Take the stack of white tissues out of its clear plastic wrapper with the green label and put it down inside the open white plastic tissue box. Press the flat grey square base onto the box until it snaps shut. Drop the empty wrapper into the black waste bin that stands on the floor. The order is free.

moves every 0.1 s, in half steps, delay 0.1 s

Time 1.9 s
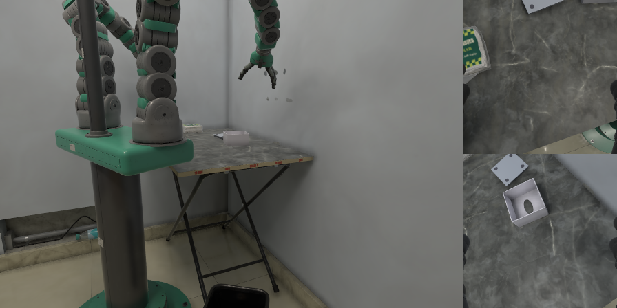C513 R528493571494573568597520487126t500425646i512574647m488574647e498410481 L413504661557582505507501400126t500575645i512426647m488426647e343412615

hold
R491504511500494497500t500506500i500494500m500494500 L494498494501498504500
R479510530501486490500t500512500i500489500m500489500 L486494486506496511500
R464518552501478482500t500511500i500489500m500489500 L477490477510494518500
R452524571502468476500t500509499i500490499m500490499 L470486470513492524500
R443528585503462472500t500507500i500489500m500489500 L463484466517488528500
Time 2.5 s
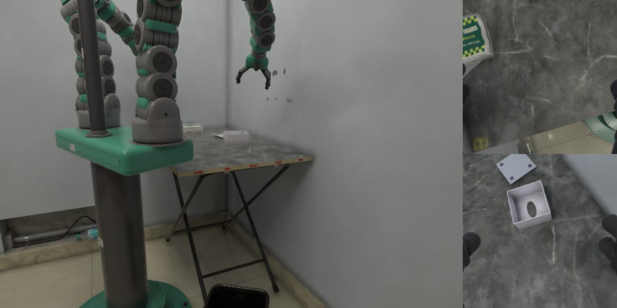C513 R522496579492574567599511500108t500437646i512562647m488562647e498411485 L409503657548587511510507401126t500575645i512426647m488426647e346408608

R436530595504458470500t500506500i500489500m500489500 L458482460521488533500
R432532599506456469500t500506500i500488500m500488500 L459486459518488533500
R433532600507454468500t500506500i500489500m500489500 L465484467517488528500
R432532602507454468500t500507500i500489500m500489500 L472490474513492521500
R433534603509454466500t500508500i500488500m500488500 L479492479510494516500
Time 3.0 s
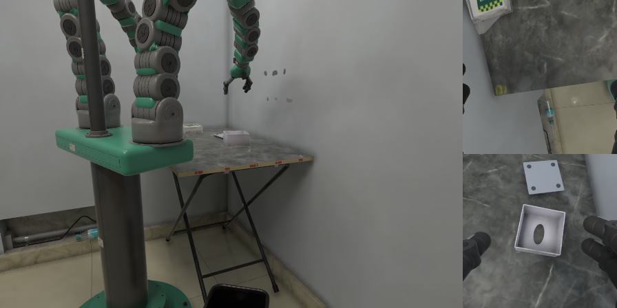C513 R506504602486575565592485537084t500446646i512547647m488547647e500416507 L399499649522593530517526405126t500575645i512426647m488426647e364398581

R432534602510454468500t500509500i500488500m500488500 L487496487506496511500
R429534602510454468500t500509500i500488500m500488500
R429536602510454468500t500509500i500488500m500488500
R432534602511454469500t500509500i500488500m500488500
R432532602514454469500t500512500i500493500m500493500
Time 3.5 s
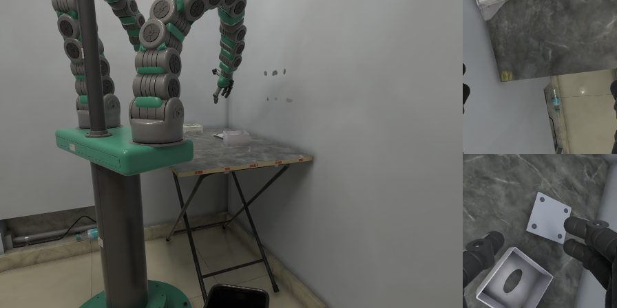C513 R485514633480575563555455571051t500460646i512528647m488528647e497424535 L396498646513593535517533407126t500575645i512426647m488426647e370397573

R432534602514454469500t500512500i500494500m500494500
R433532603514454469500t500513500i500496500m500496500
R432536602514454469500t500503499i500498499m500498499
R433536600514456469500t500507498i500492498m500492498
R433538600514456469500t500504500i500499500m500499500e433546597
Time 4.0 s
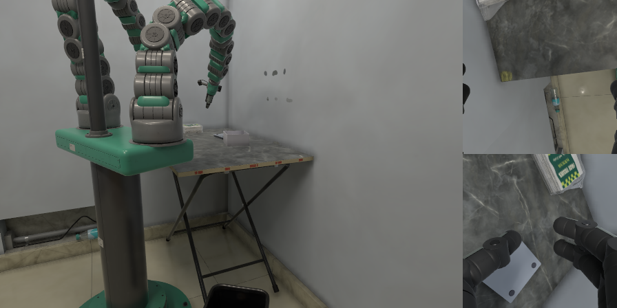C513 R468522658474575561510439579029t500474646i512520647m488520647e489437562 L396498646514593535517533407126t500575645i512426647m488426647e370397573

R436548597516458470500e426548599
R442558592516462476500t500500501i500501500m500501500e429566587
R452564579511474483500t500507498i500495499m500495499
R464572564t500502500i500501500m500501500
R477564548
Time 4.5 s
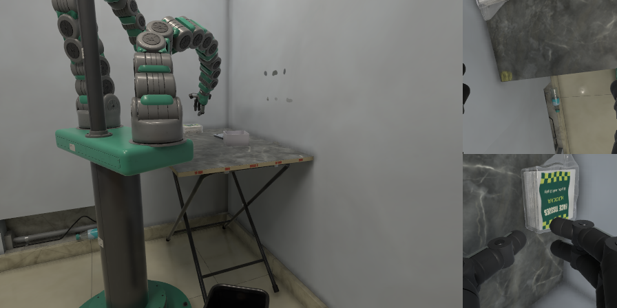C513 R450538685469575559467434567018t500481645i512516646m488516646e470453587 L396498646514593535517533407126t500575645i512426647m488426647e370397573

R486550531
R494532517
hold
hold
R500500500
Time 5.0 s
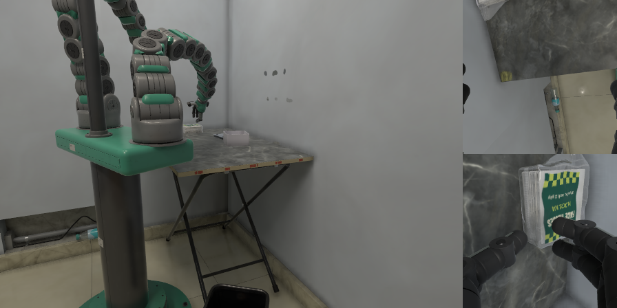C513 R447548691470574560467433567022t500480646i512519646m488519646e461465595 L396498646514593535517532407126t500575645i512426647m488426647e370397573

hold
R496510507
R491522517
R489534525
R489536531501500499500
R490532527
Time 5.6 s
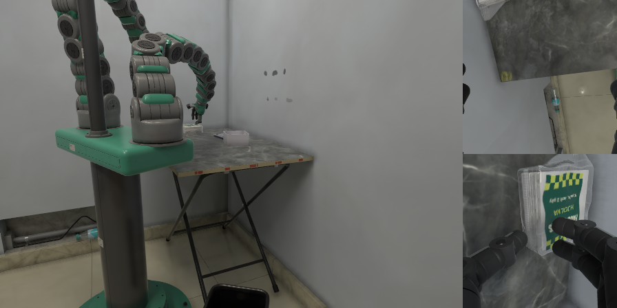C513 R445552694470575559467433567022t500480646i512519646m488519646e457470598 L396498646514593535517532407126t500575645i512426647m488426647e370397573

R490528521
R491520520
R491522517
R490526516
R490522516
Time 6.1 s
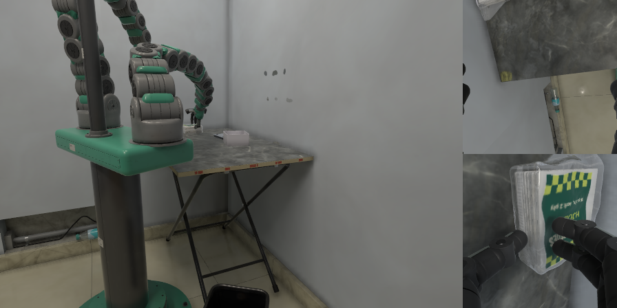C513 R443559700470574560467433567022t500480646i512519646m488519646e452479604 L396498646514593535517532407126t500575645i512426647m488426647e370397573

R493512513
hold
R501502501
hold
hold
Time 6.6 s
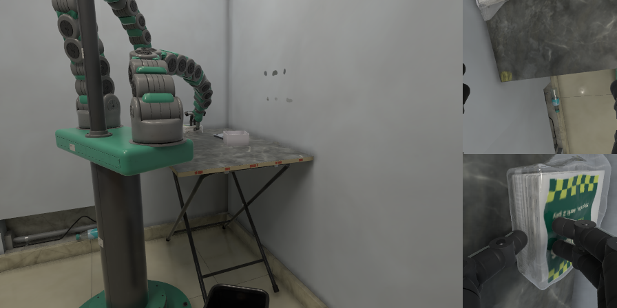C513 R441563703470574560467433567022t500480646i512519646m488519646e449482606 L396498646514593535517532407126t500575645i512426647m488426647e370397573

Rt500504500i500497500m500497500
Rt500505500i500496500m500496500
Rt500505500i500496500m500496500
Rt500505500i500496500m500496500
Rt500505500i500496500m500496500
Rt500505500i500496500m500496500
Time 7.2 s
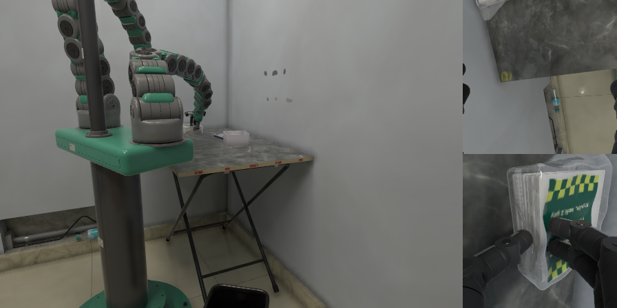C513 R441563703470574560467433567012t500486646i512515646m488515646e449483606 L396498646514593535517532407126t500575645i512426647m488426647e370397573

Rt500505500i500495500m500495500
Rt500506500i500495500m500495500
Rt500506500i500495500m500494500
Rt500506499i500494499m500494499
Rt500507499i500494499m500493499
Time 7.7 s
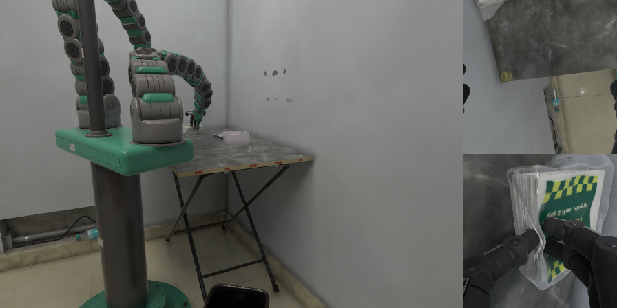C513 R441563703470574560467433566002t500492646i512511647m488511647e449482606 L396498646514593535517532407126t500575645i512426647m488426647e370397573

Ri500494499m500493499
Rt500502499i500494500m500493499
Ri500493499m500497498
Ri500493499m500497498
Rt500508497i500496498m500494498
Rt500513495i500493496m500490497
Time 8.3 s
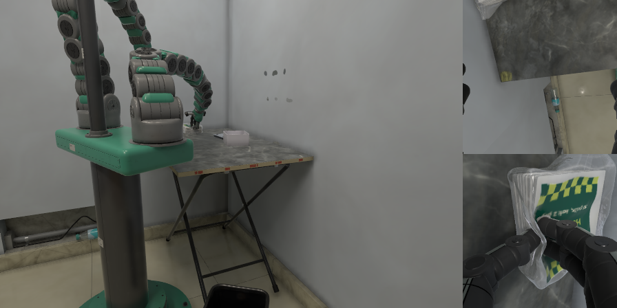C513 R441563703470574560467433566000t500493647i512505648m488508647e449482606 L396498646514593535517532407126t500575645i512426647m488426647e370397573

Rt500516493i500491495m500488495
hold
hold
hold
R506484489
R511468477e516466479
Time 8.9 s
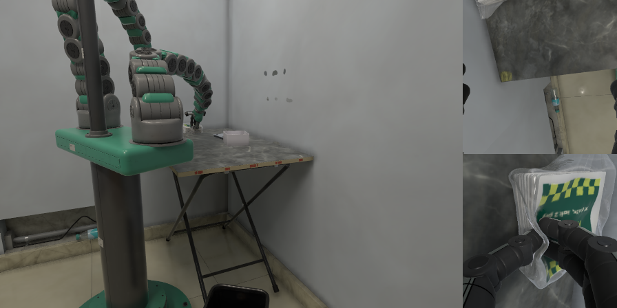C513 R441563703470574560467433566000t500495646i512507648m488507648e449482606 L396498646514593535517532407126t500575645i512426647m488426647e370397573

R513452470e521452470
R513444468
R511446475497498500500
R509444486
R506446492
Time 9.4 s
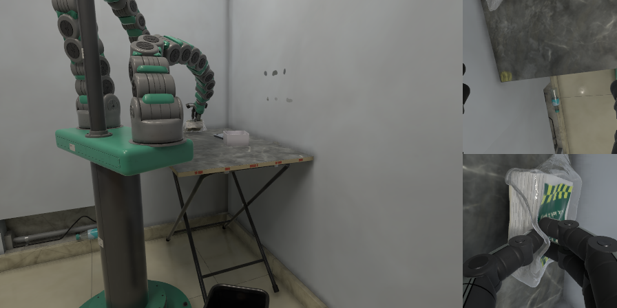C513 R445549695470575560467433567000t500496646i512507648m488507647e456469598 L396498646514593535517532407126t500575645i512426647m488426647e370397573

R501444496
R503446497
R503446497
R499442499
R497442500e497468489
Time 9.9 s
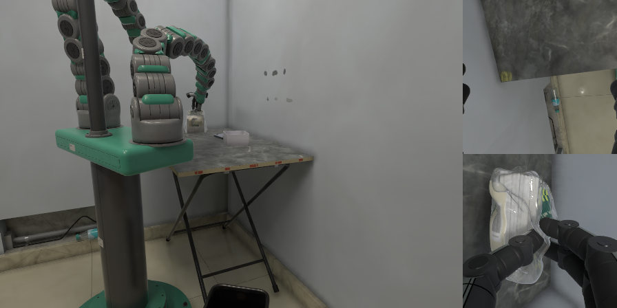C513 R446535694470575560466434567000t500496646i512507648m488506647e459458595 L396498646514593535517532407126t500575645i512426647m488426647e370397573

R500450500e496476490
R501464501
R501502501
R500530500
R500494500
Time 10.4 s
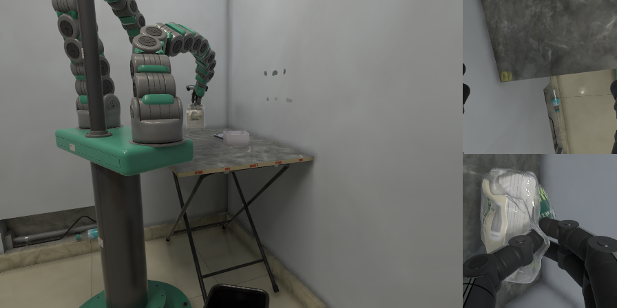C513 R446527694470575559466434567000t500496646i512507648m488506647e458453593 L396498646514593535517532407126t500575645i512426647m488426647e370397573

R500452500
R500488500
R500542500
R500512500
R500458500
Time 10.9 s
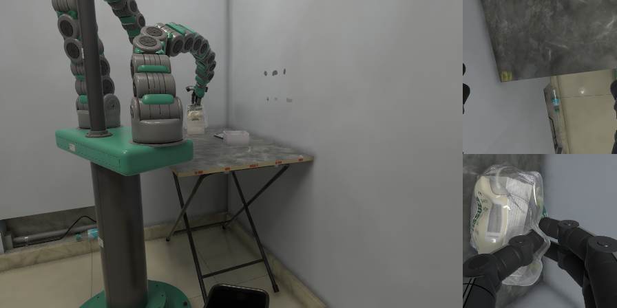C513 R445527694470575559466434567000t500496646i512507648m488506647e458453594 L396498646514593535517532407126t500575645i512426647m488426647e370397573

R500480500
R500532500
R500536500
R500514500
R500502500
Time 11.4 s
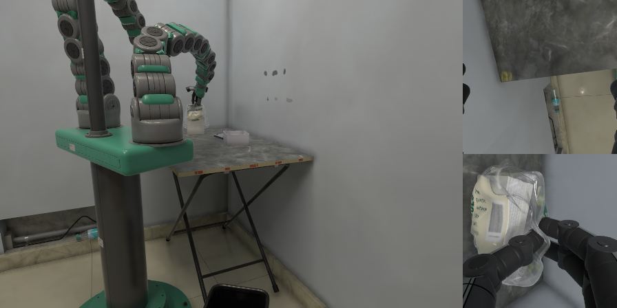C513 R446527694470575559466434567000t500496646i512507648m488506647e459453594 L396498646514593535517532407126t500575645i512426647m488426647e370397573

hold
hold
R500482500
R500462500e494482491
R500448500
R500442500
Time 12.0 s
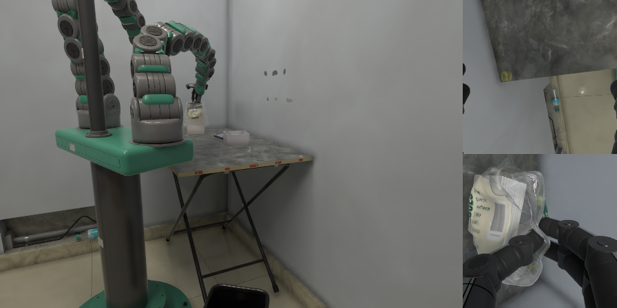C513 R446523694470575560466433567000t500496646i512507648m488506647e458451593 L396498646514593535517532407126t500575645i512426647m488426647e370397573

R501440501
R501442501
R500450500
R499462499
R499478499
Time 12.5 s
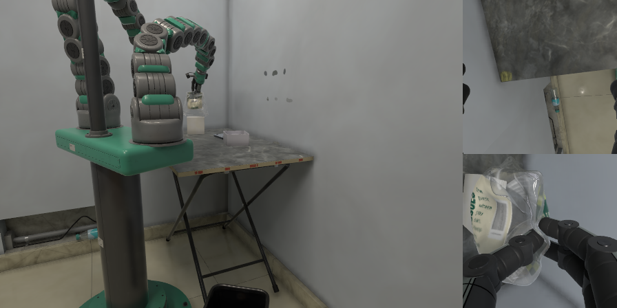C513 R446507694470575559466434567000t500496646i512507648m488506647e458443591 L396498646514593535517532407126t500575645i512426647m488426647e370397573

hold
hold
hold
hold
hold
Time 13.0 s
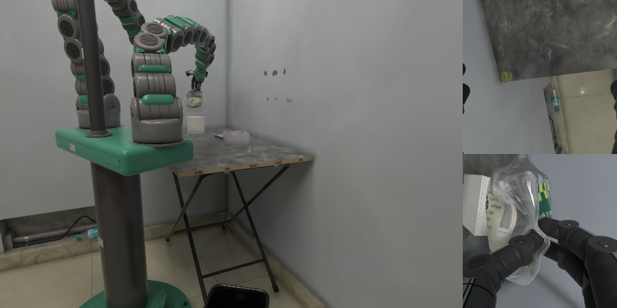C513 R446505694470575559466434567000t500496646i512507648m488506647e458441591 L396498646514593535517532407126t500575645i512426647m488426647e370397573

hold
hold
R517498483499504499500
R537498463494508497500
R555498442490512496500
R570498428489514494500
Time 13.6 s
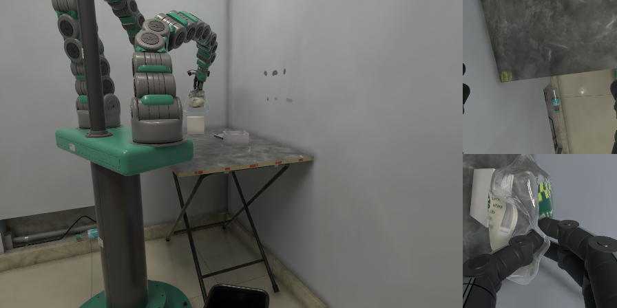C513 R451505689474577559468436570000t500496646i512507648m488506647e461438587 L396498646514593535517532407126t500575645i512426647m488426647e370397573

R580496415490516493500
R588498410487520493500
R589496406486520491500e550458431
R591496407487520490500
R591496407489520491500
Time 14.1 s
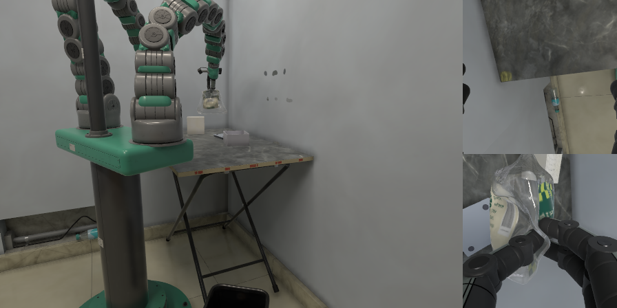C513 R471504667488583555476444579000t500496646i512507648m488506647e476426569 L396498646514593535517532407126t500575645i512426647m488426647e370397573

R591498407489520491500
R592494408489522491500
R591498407489522489500
R591498404490522490500
R587500403492522491500
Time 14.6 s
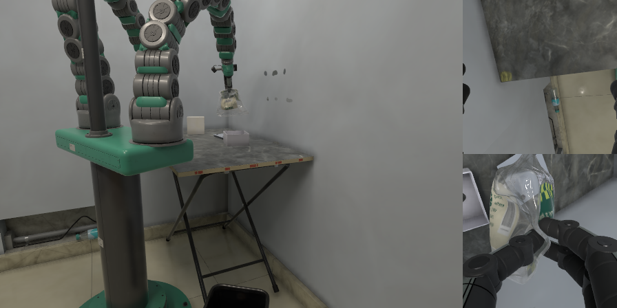C513 R499503639508587548489453588000t500496646i512507648m488506647e483415551 L396498646514593535517532407126t500575645i512426647m488426647e370397573

R584498403493522490500
R580502398494522489500
R575500394493524490500
R570504391493524496500
R565506390493524501500e520490435
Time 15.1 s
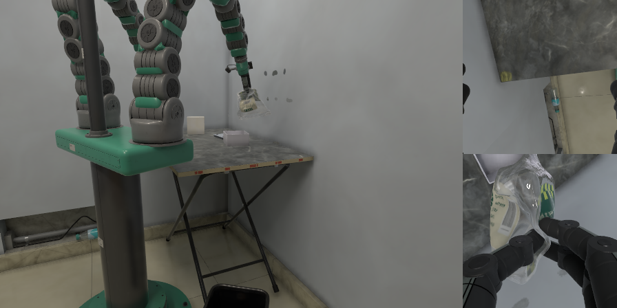C513 R519503613523588541503457590000t500496646i512507648m488506647e485409534 L396498646514593535517532407126t500575645i512426647m488426647e370397573

R563506387494526506500
R556508383493528507500
R551510381493528507500
R549510381494526506500
R546510379494526506500
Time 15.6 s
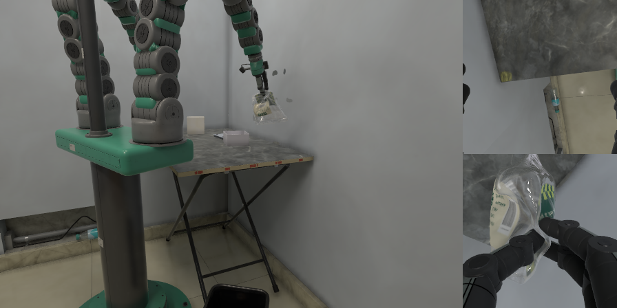C513 R536505581528591531526462589000t500496646i512507648m488506647e490407515 L396498646514593535517532407126t500575645i512426647m488426647e370397573

R544510377494526506500
R544512377493528504500
R541514380494528503500t500512494
R539518380494528503500
R534524379494528503500
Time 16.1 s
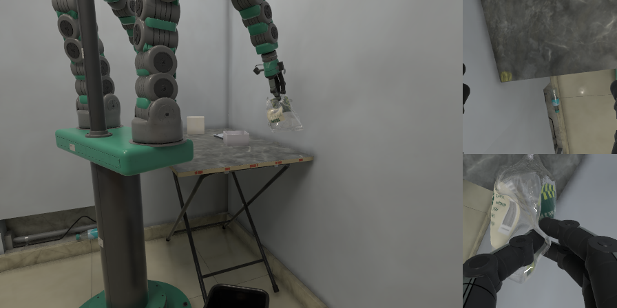C513 R548509548531593520549466580000t500496646i512507648m488506647e491406496 L396498646514593535517532407126t500575645i512426647m488426647e370397573

R529532378494528503500
R523540378496528504500
R516548380497528506500
R510554383499528507500e520524446
R506558387500526508500 L501500501
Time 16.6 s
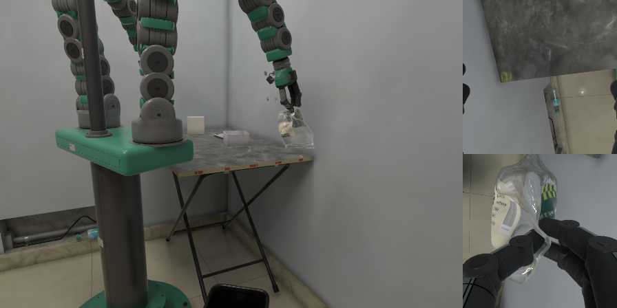C513 R555520511531595508571471564000t500496646i512507648m488506647e494409483 L396498646514593535517532407126t500575645i512426647m488426647e370397573

R498564390500526508500 L510504504504508504500
R489572392500526508500 L521510510510518510500
R485578397499526507500 L532518516513526516500
R486578398497526508500 L541522521517532520500
R485576400499526507500 L548526526520536523500
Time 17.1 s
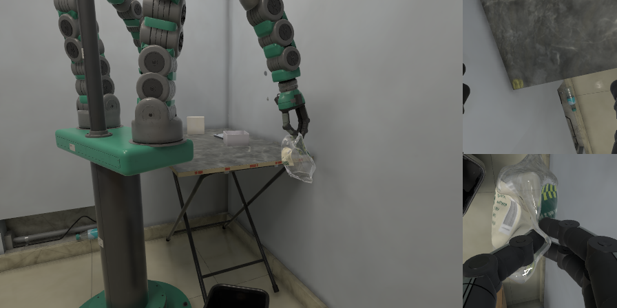C513 R553540481524597502587477544000t500496646i512507648m488506647e502418468 L401501649511591540500540408126t500575645i512426647m488426647e374398574

R483580401499524507500 L552528527521540527500
R478586407497524508500 L555528530521542530500
R475590415497526506500 L554530528521542533500
R468598422500524508500 L556530528521540533500
R465604431503522511500 L555530527521540533500
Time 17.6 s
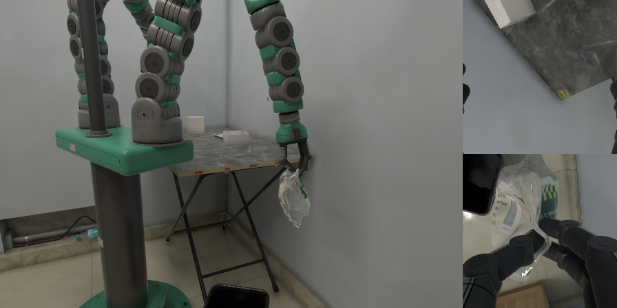C513 R548561457518598497596483524000t500496646i512507648m488506647e514433457 L414507657506585552459549423126t500575645i512426647m488426647e394405577

R458610443504518516500 L554530528520540534500
R455610455506516517500 L554530528518538535500
R453612464506516517500 L554528528518536538500
R449614472504516516500 L555530530517536540500
R441612483504514516500 L556530531517536540500
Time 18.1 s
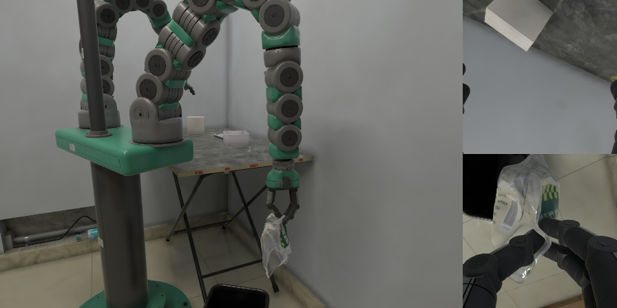C513 R535594441501600501600499505000t500496646i512507648m488506647e528458440 L430516666499575566418537457126t500575645i512426647m488426647e419419575

R434608493506512514500 L556536531517534540500
R426602505504508510500 L549542533515532541500
R418596519503502508500 L542550534514530540500
R424582525503500506500 L532556533511522528500
R432566525501500504500 L521562530506512517500
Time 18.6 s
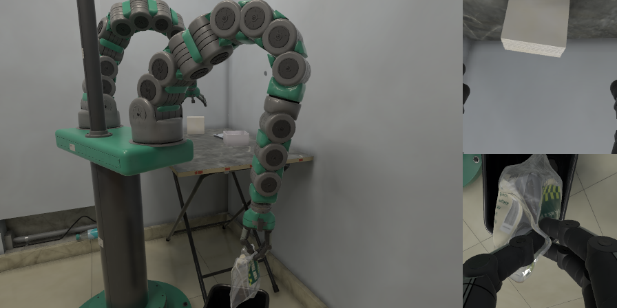C513 R517620442491599506600509498000t500497646i512507648m488506647e536489435 L443526674494564576401508486126t500575645i512426647m488426647e440440573

R448550521501500504500 L508554523503506508500
R466534514501500501500 L499544516
R480518508501500501500 L497524508
hold
hold
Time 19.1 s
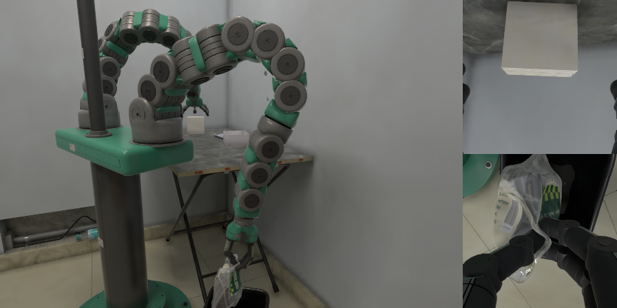C513 R504633447488599507599513498000t500497646i512507648m488506647e537506440 L446538680494562579400500492126t500575645i512426647m488426647e447456576

hold
R504514501 L500520514
R508530500 L498540530
R511536500 L497548534
R513536501 L498550535500500497500
R508536503 L498544535
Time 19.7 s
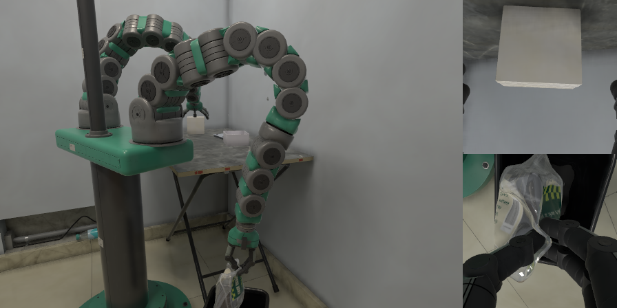C513 R505637447488599507599513498000t500497646i512507648m488506647e539511440 L446544684493562578400500492126t500575645i512426647m488426647e448462581

R506536503 L496534535
R508534503 L496530535500500500500
R510530501 L496532535
R506518500 L498530533
L498526530
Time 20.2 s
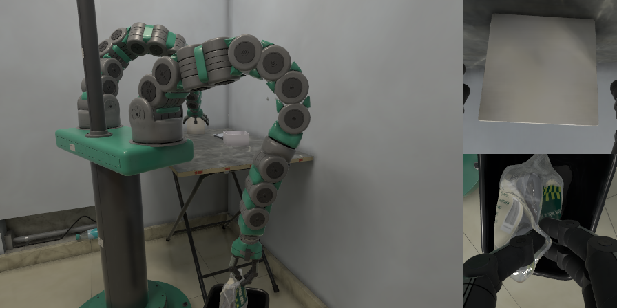C513 R508648447488599507599513498000t500497646i512507648m488506647e540520440 L445555695493562578400501491126t500575645i512426647m488426647e448472591

L499514518
hold
hold
hold
Rt500508495i500492496m500494497 Lt500494500i500506500m500506500
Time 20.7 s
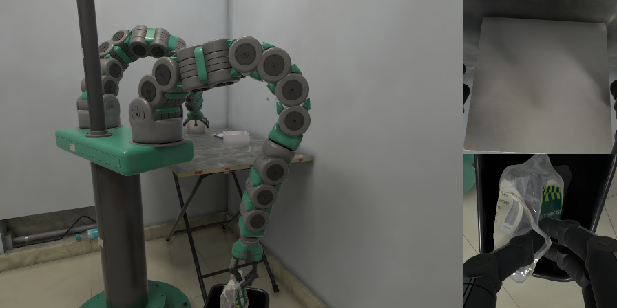C513 R508648447488599507599512498000t500497646i512507648m488506647e540521441 L445559699494562578400501491126t500575645i512426647m488426647e447474597

Rt500492500i500507499m500508500 Lt500489500i500511500m500511500
Rt500477500i500518499m500519500 Lt500489500i500512500m500512500
Rt500472501i500525500m500524500 Lt500490500i500511500m500511500
Rt500477500i500522500m500521500 Lt500493500i500511500m500511500
Rt500485500i500514500m500515500 Lt500494500i500504500m500504500
Rt500493499 Lt500494500i500504500m500504500
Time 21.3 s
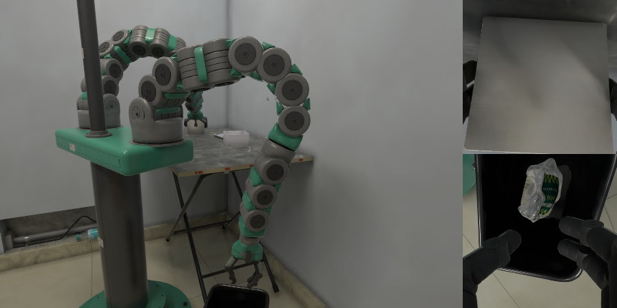C513 R508648447488599507599512498040t500471646i512529647m488527647e540521441 L445559699494562579400501491101t500561646i512442647m488442647e447474596

Lt500499500i500501500m500501500
Li500505500m500505500
Rt500499500 Lt500500501i500505500m500506500
Lt500498500i500506500
Lt500496500i500505500m500505500
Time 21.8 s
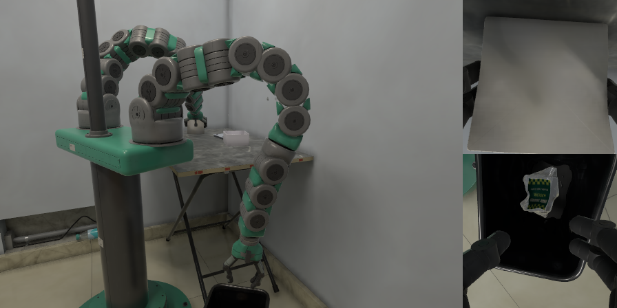C513 R508648447488599507599512498054t500464645i512535647m488535647e540521441 L445559699494562579400501491095t500560646i512447647m488447647e447474596

Lt500495500i500505500m500505500
Li500505500
Lt500496500i500505500m500505500
Lt500495500i500505500m500505500
hold
hold
hold
Lt500498500
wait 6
R509478494499500499500 L500478500
R518452490497500494500e501448513 L501454499e501448504
R528430486494500491500 L503440497
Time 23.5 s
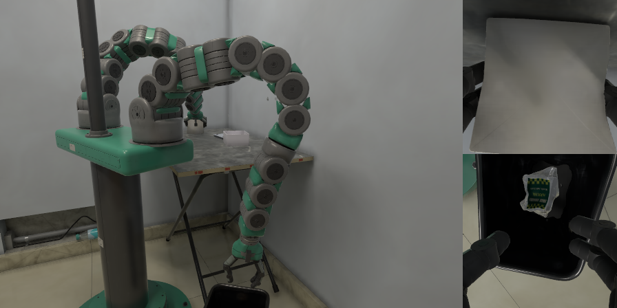C513 R509646447488599507599512498055t500463645i512535647m488535647e540519441 L445557699494562578400501491087t500556645i512451646m488452646e447472596

R537416483494500491500 L500438497
R537408483496500490500 L500444497
R538404482494500489500 L503456497
R538408482494500489500 L503474500
R534416483494500491500
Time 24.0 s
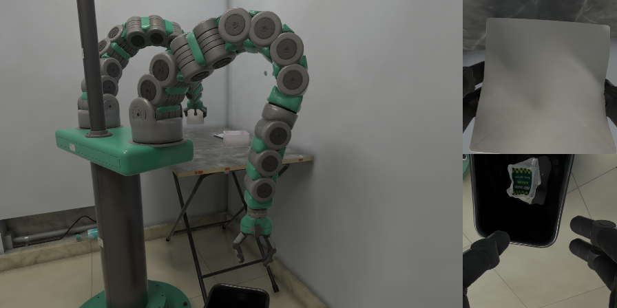C513 R518623442497600502600503497055t500463645i512535647m488535647e538493444 L445542698494562578400501492087t500556645i512451646m488452646e445456597

R527432487496500493500
R518452490
R511476494499500499500
R504494499
hold
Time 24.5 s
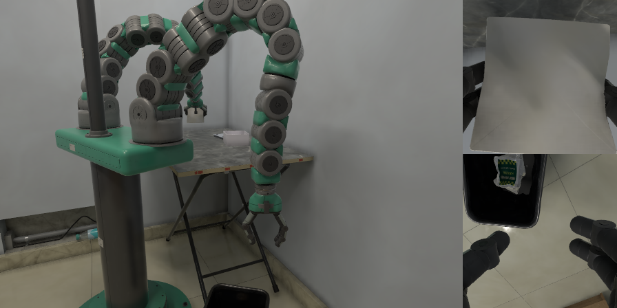C513 R524608439503600499600497497055t500463645i512535647m488535647e534476444 L445541698494562578400501492087t500556645i512451646m488452646e445455597

hold
L513498484490500499500
L526498472480500497500
L533498465476498496500
L536498462473498496500e470434549
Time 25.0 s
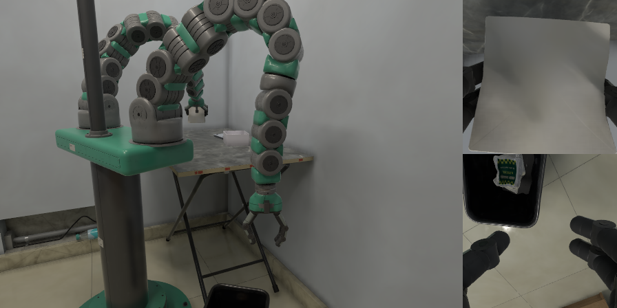C513 R524608439503600498600497497055t500463645i512535647m488535647e534476444 L448541695495567574400501491087t500556645i512451646m488452646e444448601

L534500461472500497500e467444549
L538500453467500496500e464452552
L543500449463498494500e464460552
L550498445459498493500e472472551
L555500437456498493500e479484549
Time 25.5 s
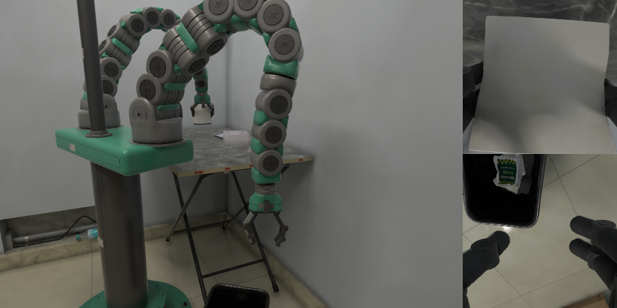C513 R524608439503600498600497497055t500463645i512535647m488535647e534476444 L457541683497584555401503490087t500556645i512452646m488452646e435433614

L560500432453498493500e484496552
L560502432451498493500e490510552
L558504434451498493500
L558504434452498494500
L558502434452498494500
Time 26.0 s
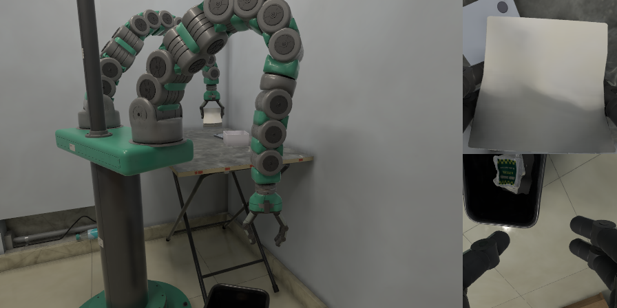C513 R524608439503600498600497497055t500463645i512535647m488535647e534476444 L475541663503599510401504486087t500556645i512452646m488452646e432433627

L558502434452498494500
L560504435452498494500
L560502435452498494500
L558504437455498494500
L553504442458498494500
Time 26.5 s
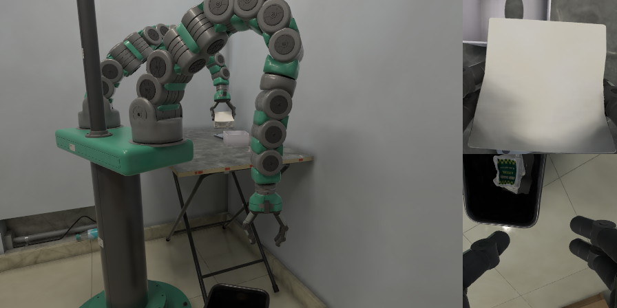C513 R524608439503600498600497497055t500463645i512535647m488535647e534476444 L491542643508593465402502482087t500556645i512452646m488452646e441447633

L541506451465500496500
L531502463475500497500e527542513
L521502479483498497500e514522514
L509500492e504510510
L500500497497500500500e501504504
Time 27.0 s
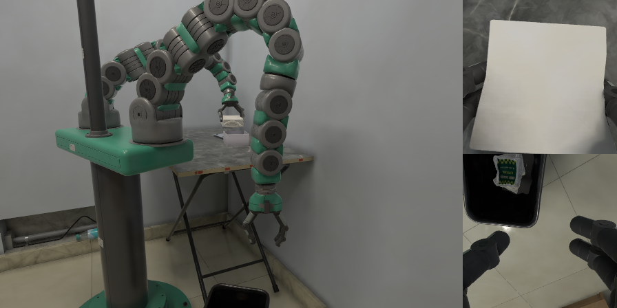C513 R524608439503600498600497497055t500463645i512535647m488535647e534476444 L502542631512580441402500481087t500556645i512452646m488452646e450460636

Le500500503
hold
hold
L510510490496500499500
L520518477493500499500
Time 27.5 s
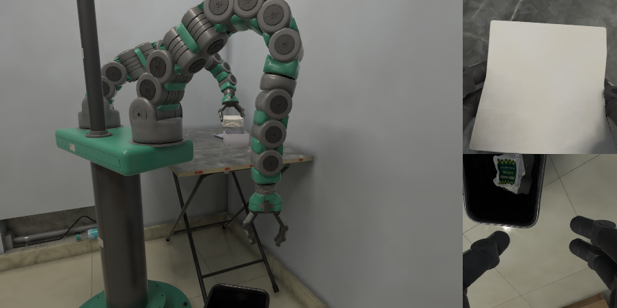C513 R524608439503600498600497497055t500463645i512535647m488535647e534476444 L502542631512579440402500481087t500556645i512452646m488452646e450460636

L521524473490500499500e518524501
L520524475490500499500e514522509
L514524483e510518507
L507524493
L503526497499498499500
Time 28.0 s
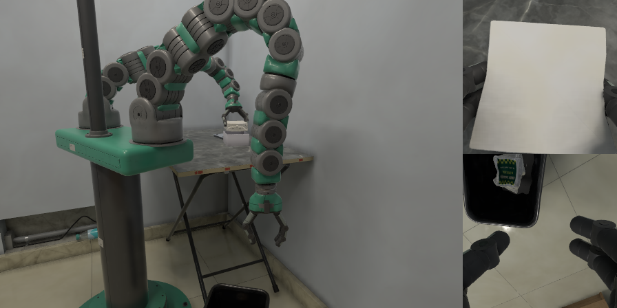C513 R524608439503600498600497497055t500463645i512535647m488535647e534476444 L507548624512574434402500481087t500556645i512452646m488452646e454466637

L500524500
L500516500
hold
hold
hold
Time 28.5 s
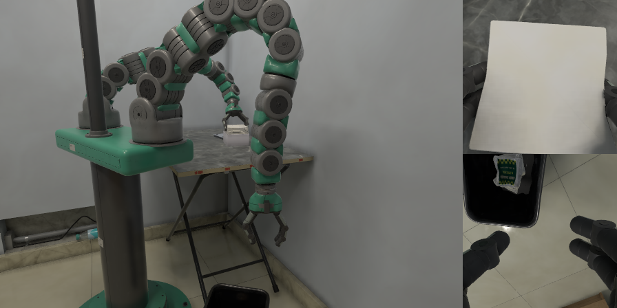C513 R524608439503600498600497497055t500463645i512535647m488535647e534476444 L507553624513574434402500480087t500556645i512452646m488452646e455469637

Lt500499500i500501500m500501500
Lt500504501i500493501m500493501
Lt500509501i500485501m500487501
Lt500509500i500484500m500487500
Lt500508500i500488499m500486499
Lt500503499i500495499m500488498
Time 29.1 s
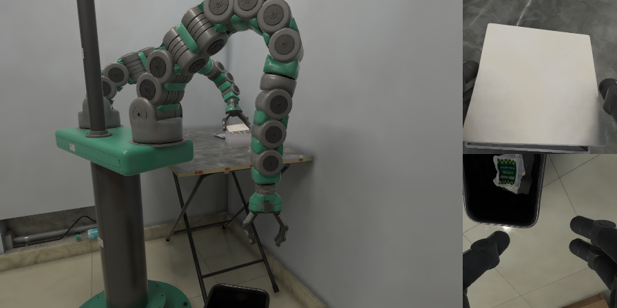C513 R524608439503600498600497497055t500463645i512535647m488535647e534476444 L507553624513574434402500480110t500565646i512437647m488440647e455469637

Lt500501500m500490498
hold
Lm500501500
Lm500504501
hold
hold
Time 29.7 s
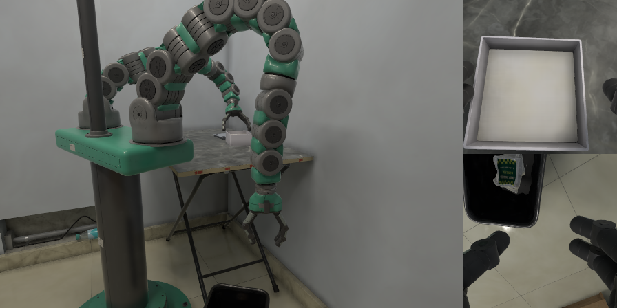C513 R524608439503600498600497497055t500463645i512535647m488535647e534476444 L507553624513574434402500480118t500568646i512434647m488431646e455469637

L499480504501500501500t500506500i500494500m500495500
L496462513504500501500t500508500i500492500m500493500
L493464530516496507500t500506500
L487474547528490514500
L481486561538486519500
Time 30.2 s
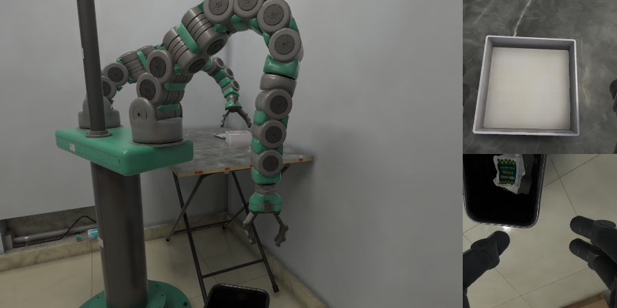C513 R524608439503600498600497497055t500463645i512535647m488535647e534476444 L506547627512578438402499479126t500575645i512426646m488426646e454464637

L477498571545482520500
L477502576548482517500
L478498578548482517500
L477502576548480517500
L477508576547482513500
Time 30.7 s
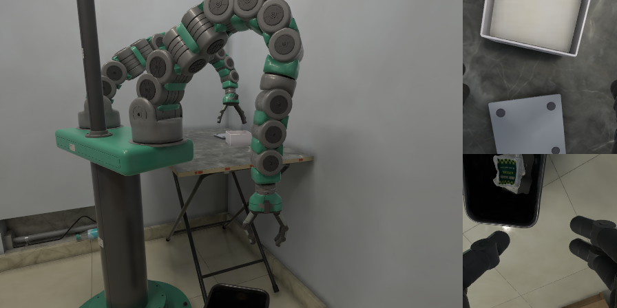C513 R524608439503600498600497497055t500463645i512535647m488535647e534476444 L500546648504597475408494462126t500575646i512426646m488426646e452450631

L479516569538486507500
L481526561528488506500
L486530545
L491526531506498500500
L494516517503500500500
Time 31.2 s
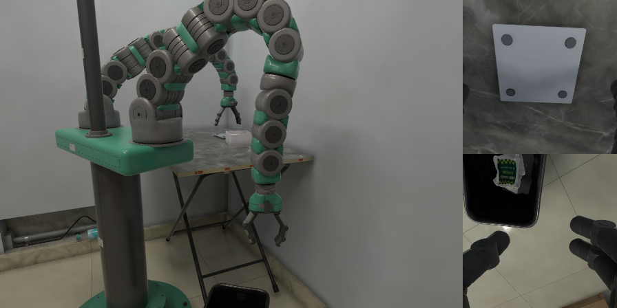C513 R524608439503600498600497497055t500463645i512535647m488535647e534476444 L495551666498600504413500450126t500575646i512426646m488426646e454449629

hold
hold
hold
L499520501
L499540501
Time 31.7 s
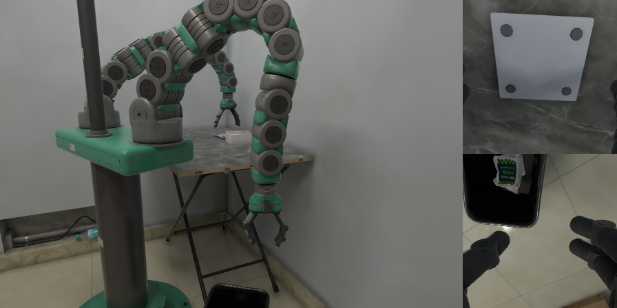C513 R524608439503600498600497497055t500463645i512535647m488535647e534476444 L494554668498600505413501450126t500575646i512426646m488426646e454451630

L499548501
L499546501
L499540501
L500532500
L501528501
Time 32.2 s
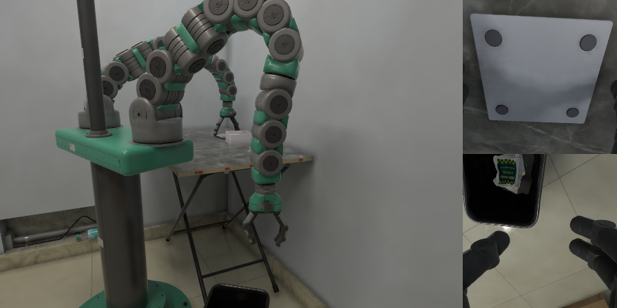C513 R524608439503600498600497497055t500463645i512535647m488535647e534476444 L494566668498600505413500450126t500575646i512426646m488426646e456458632

L501524501
L500516500
hold
hold
L499498499t500497500i500503500m500503500
L499494499t500491500i500509500m500509500
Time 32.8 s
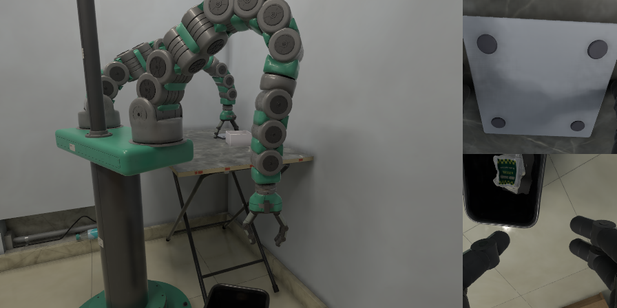C513 R524608439503600498600497497055t500463645i512535647m488535647e534476444 L494570668498600505413501450126t500576645i512426646m488426646e457462633

Lt500488500i500512500m500512500
L500498500t500489500i500511500m500512500
Lt500495500i500504500m500501500
Lt500499502i500502501m500502501
Lt500493503i500505502m500506502
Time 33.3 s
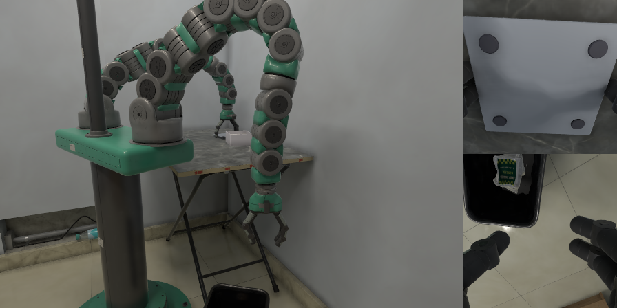C513 R524608439503600498600497497055t500463645i512535647m488535647e534476444 L494569668498600505413501450113t500567645i512436646m488436646e456461633

Lt500489503i500510502m500511502
Lt500488503i500509502
Lt500486502i500511501m500511501
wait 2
L501478499m500511502
L500456497
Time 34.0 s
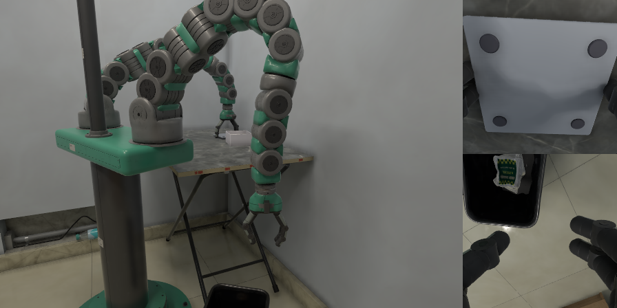C513 R524608439503600498600497497055t500463645i512535647m488535647e534476444 L494569668498600505413501450112t500566646i512437647m488437646e456461633

L501436496
L503426494
L506424486
L509432472499504501500
L521456445500514500500
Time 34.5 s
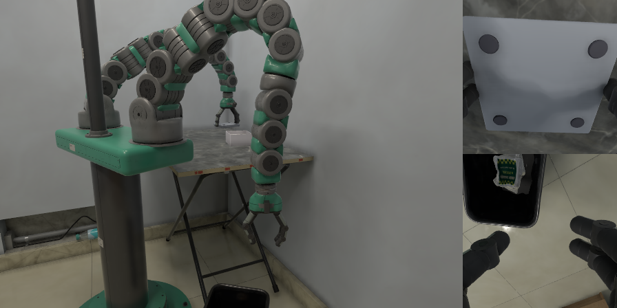C513 R524608439503600498600497497055t500463645i512535647m488535647e534476444 L494550665498600505413501450112t500566646i512437646m488437646e453449629

L531484418500522500500
L536502403499524501500
L536506400499524501500
L531502412499522501500
L527500425499520501500
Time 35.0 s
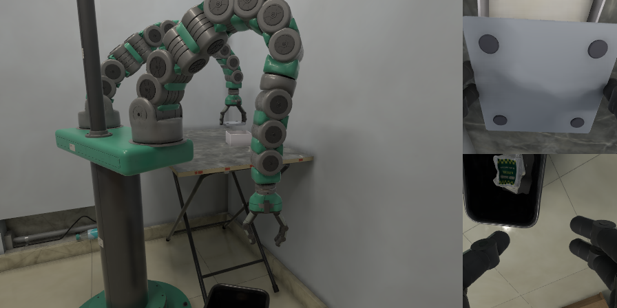C513 R524608439503600498600497497055t500463645i512535647m488535647e534476444 L503547642499600506405501469112t500566646i512437646m488437646e458442614

L519502442499514501500
L514502458499510501500
L507500479
L501500493499502499500
hold
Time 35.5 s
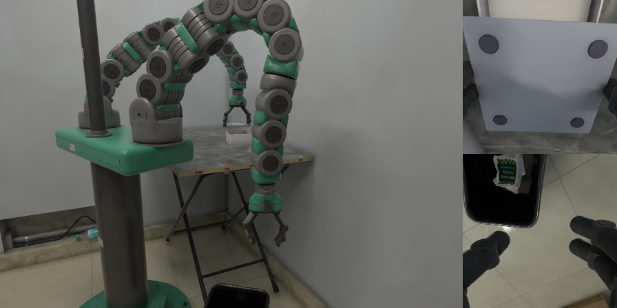C513 R524608439503600498600497497055t500463645i512535647m488535647e534476444 L507547631498600506402500479112t500566646i512437646m488437646e462441604

hold
L506508486501500501500
L511516472
L514518466503500503500
L513518468504500501500
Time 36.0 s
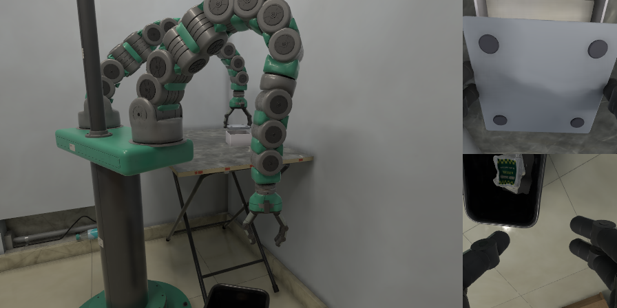C513 R524608439503600498600497497055t500463645i512535647m488535647e534476444 L508550627498600506402499479112t500566646i512437646m488437646e463442602

L509516477
L506512489
L504508496
L501506499
L500506500
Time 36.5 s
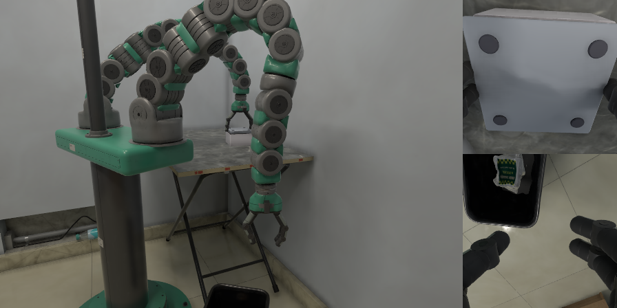C513 R524608439503600498600497497055t500463645i512535647m488535647e534476444 L510553622498600508402499479112t500566646i512437646m488437646e466445598

L499508501
L499508501
L500508500
hold
hold
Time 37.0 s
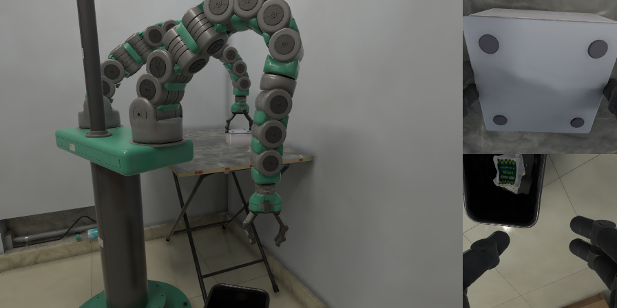C513 R524608439503600498600497497055t500463645i512535647m488535647e534476444 L510556622498600508402499479112t500566646i512437646m488437646e467446598

hold
L499502499t500494501i500505501m500506501
L499504499t500501500i500500501m500500501
Li500499500m500499500
L499498501t500501500i500499500m500498500
L496488504t500501500i500498500m500498500
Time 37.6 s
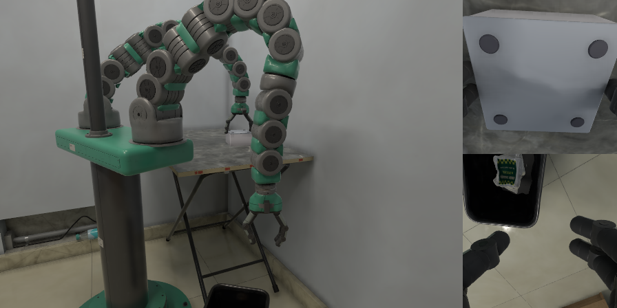C513 R524608439503600498600497497055t500463645i512535647m488535647e534476444 L510556622498600508402499479115t500568646i512436647m488436647e467446598

L493478507t500502500i500497500m500497500
L496482504t500503500i500494500m500495500
L499490501i500496500
Lt500501500m500498500
hold
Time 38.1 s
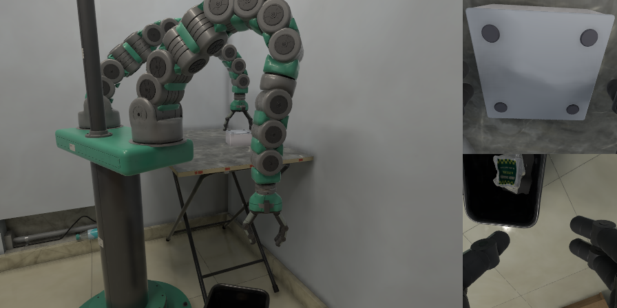C513 R524608439503600498600497497055t500463645i512535647m488535647e534476444 L509553623498600508402499479124t500571645i512430646m488430646e465444598

hold
L501500501t500493500i500506500m500506500
Lt500487500i500512500m500512500
L501500501t500488500i500512500m500512500
Lt500492500i500512500m500512500
Lt500495500i500505500m500505500
Lt500496500i500505500m500505500
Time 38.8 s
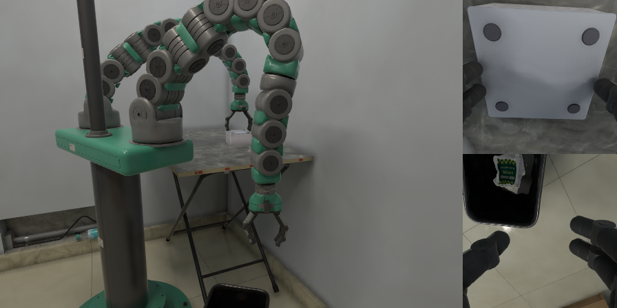C513 R524608439503600498600497497055t500463645i512535647m488535647e534476444 L509553623498600508402499479098t500558646i512443647m488443647e465444598

L500502500t500502500
Lt500495501i500510500m500510500
L500504500t500499500i500501500m500501500
L500506500t500495500i500503500m500503500
L500510500t500499499i500496500m500496500
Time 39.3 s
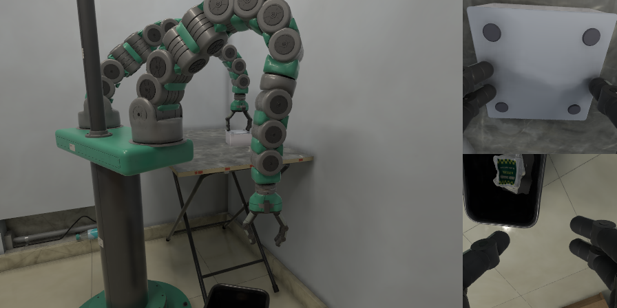C513 R524608439503600498600497497055t500463645i512535647m488535647e534476444 L509553623498600508402499479085t500554646i512451646m488452647e465444599

L500512500t500500499
L499516499i500495501
L499520499i500494501m500499500
L499522499
L497524500i500493501
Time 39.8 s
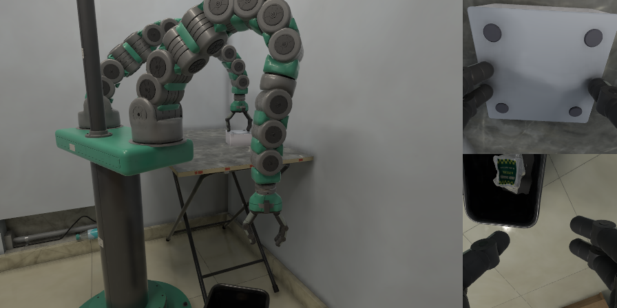C513 R524608439503600498600497497055t500463645i512535647m488535647e534476444 L510554623500600508402501479086t500553645i512451646m488448647e465444599

Li500492501
hold
L499524499i500491502
Lt500500501
L499520499t500501501i500489502m500499500
L500492500501500504500t500507501i500481500m500493500
L497462500501500501500t500515500i500473498m500488500
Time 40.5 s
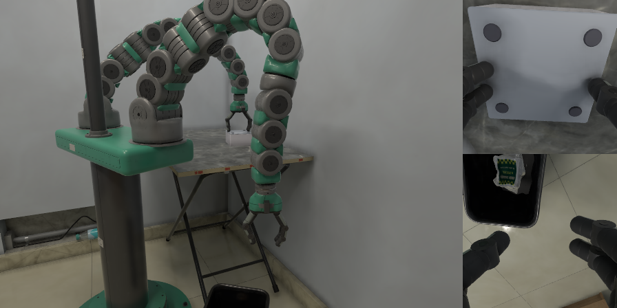C513 R524608439503600498600497497055t500463645i512535647m488535647e534476444 L509553623500600507402502479089t500554646i512448647m488448647e464444599

L492434497501500496500t500515500i500481498m500486500
L480424491503500489500t500511500i500494500m500488500
L469432486504500482500t500505500i500502501e427430483
L460438483509500475500t500503500i500504501e410430480
L456444479509502472500t500501500m500499500e404434474
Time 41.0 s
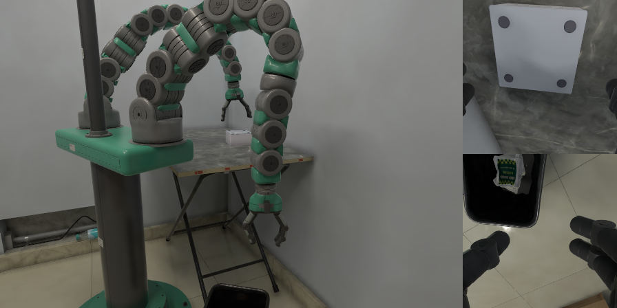C513 R524608439503600498600497497055t500463645i512535647m488535647e534476444 L505536621512599511403514480125t500571646i512428646m488430647e453430596

L456444479507502470500i500501500
L456446481506500472500
L465454484506500477500
L476468490504502484500
L487486493501502493500
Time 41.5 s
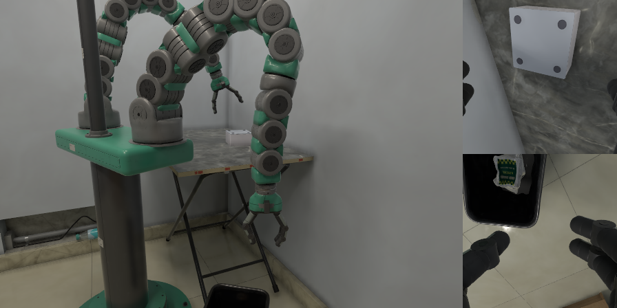C513 R524608439503600498600497497055t500463645i512535647m488535647e534476444 L495522617537591518410540483125t500572646i512429647m488430647e428415588

L499494499500500497500
hold
L500500500
L500500500
hold
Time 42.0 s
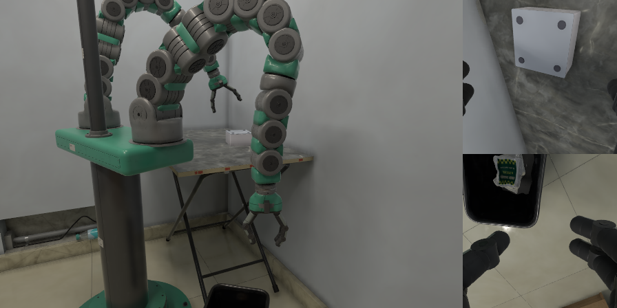C513 R524608439503600498600497497055t500463645i512535647m488535647e534476444 L493521616539590518411542483125t500572646i512429647m488430647e425414587

hold
hold
hold
hold
hold
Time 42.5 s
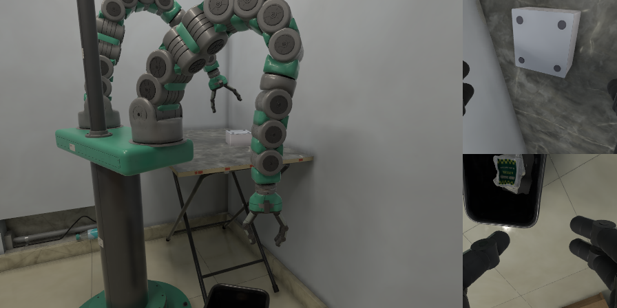C513 R524608439503600498600497497055t500463645i512535647m488535647e534476444 L494521616539590518411542483125t500572646i512429647m488430647e425414587

done
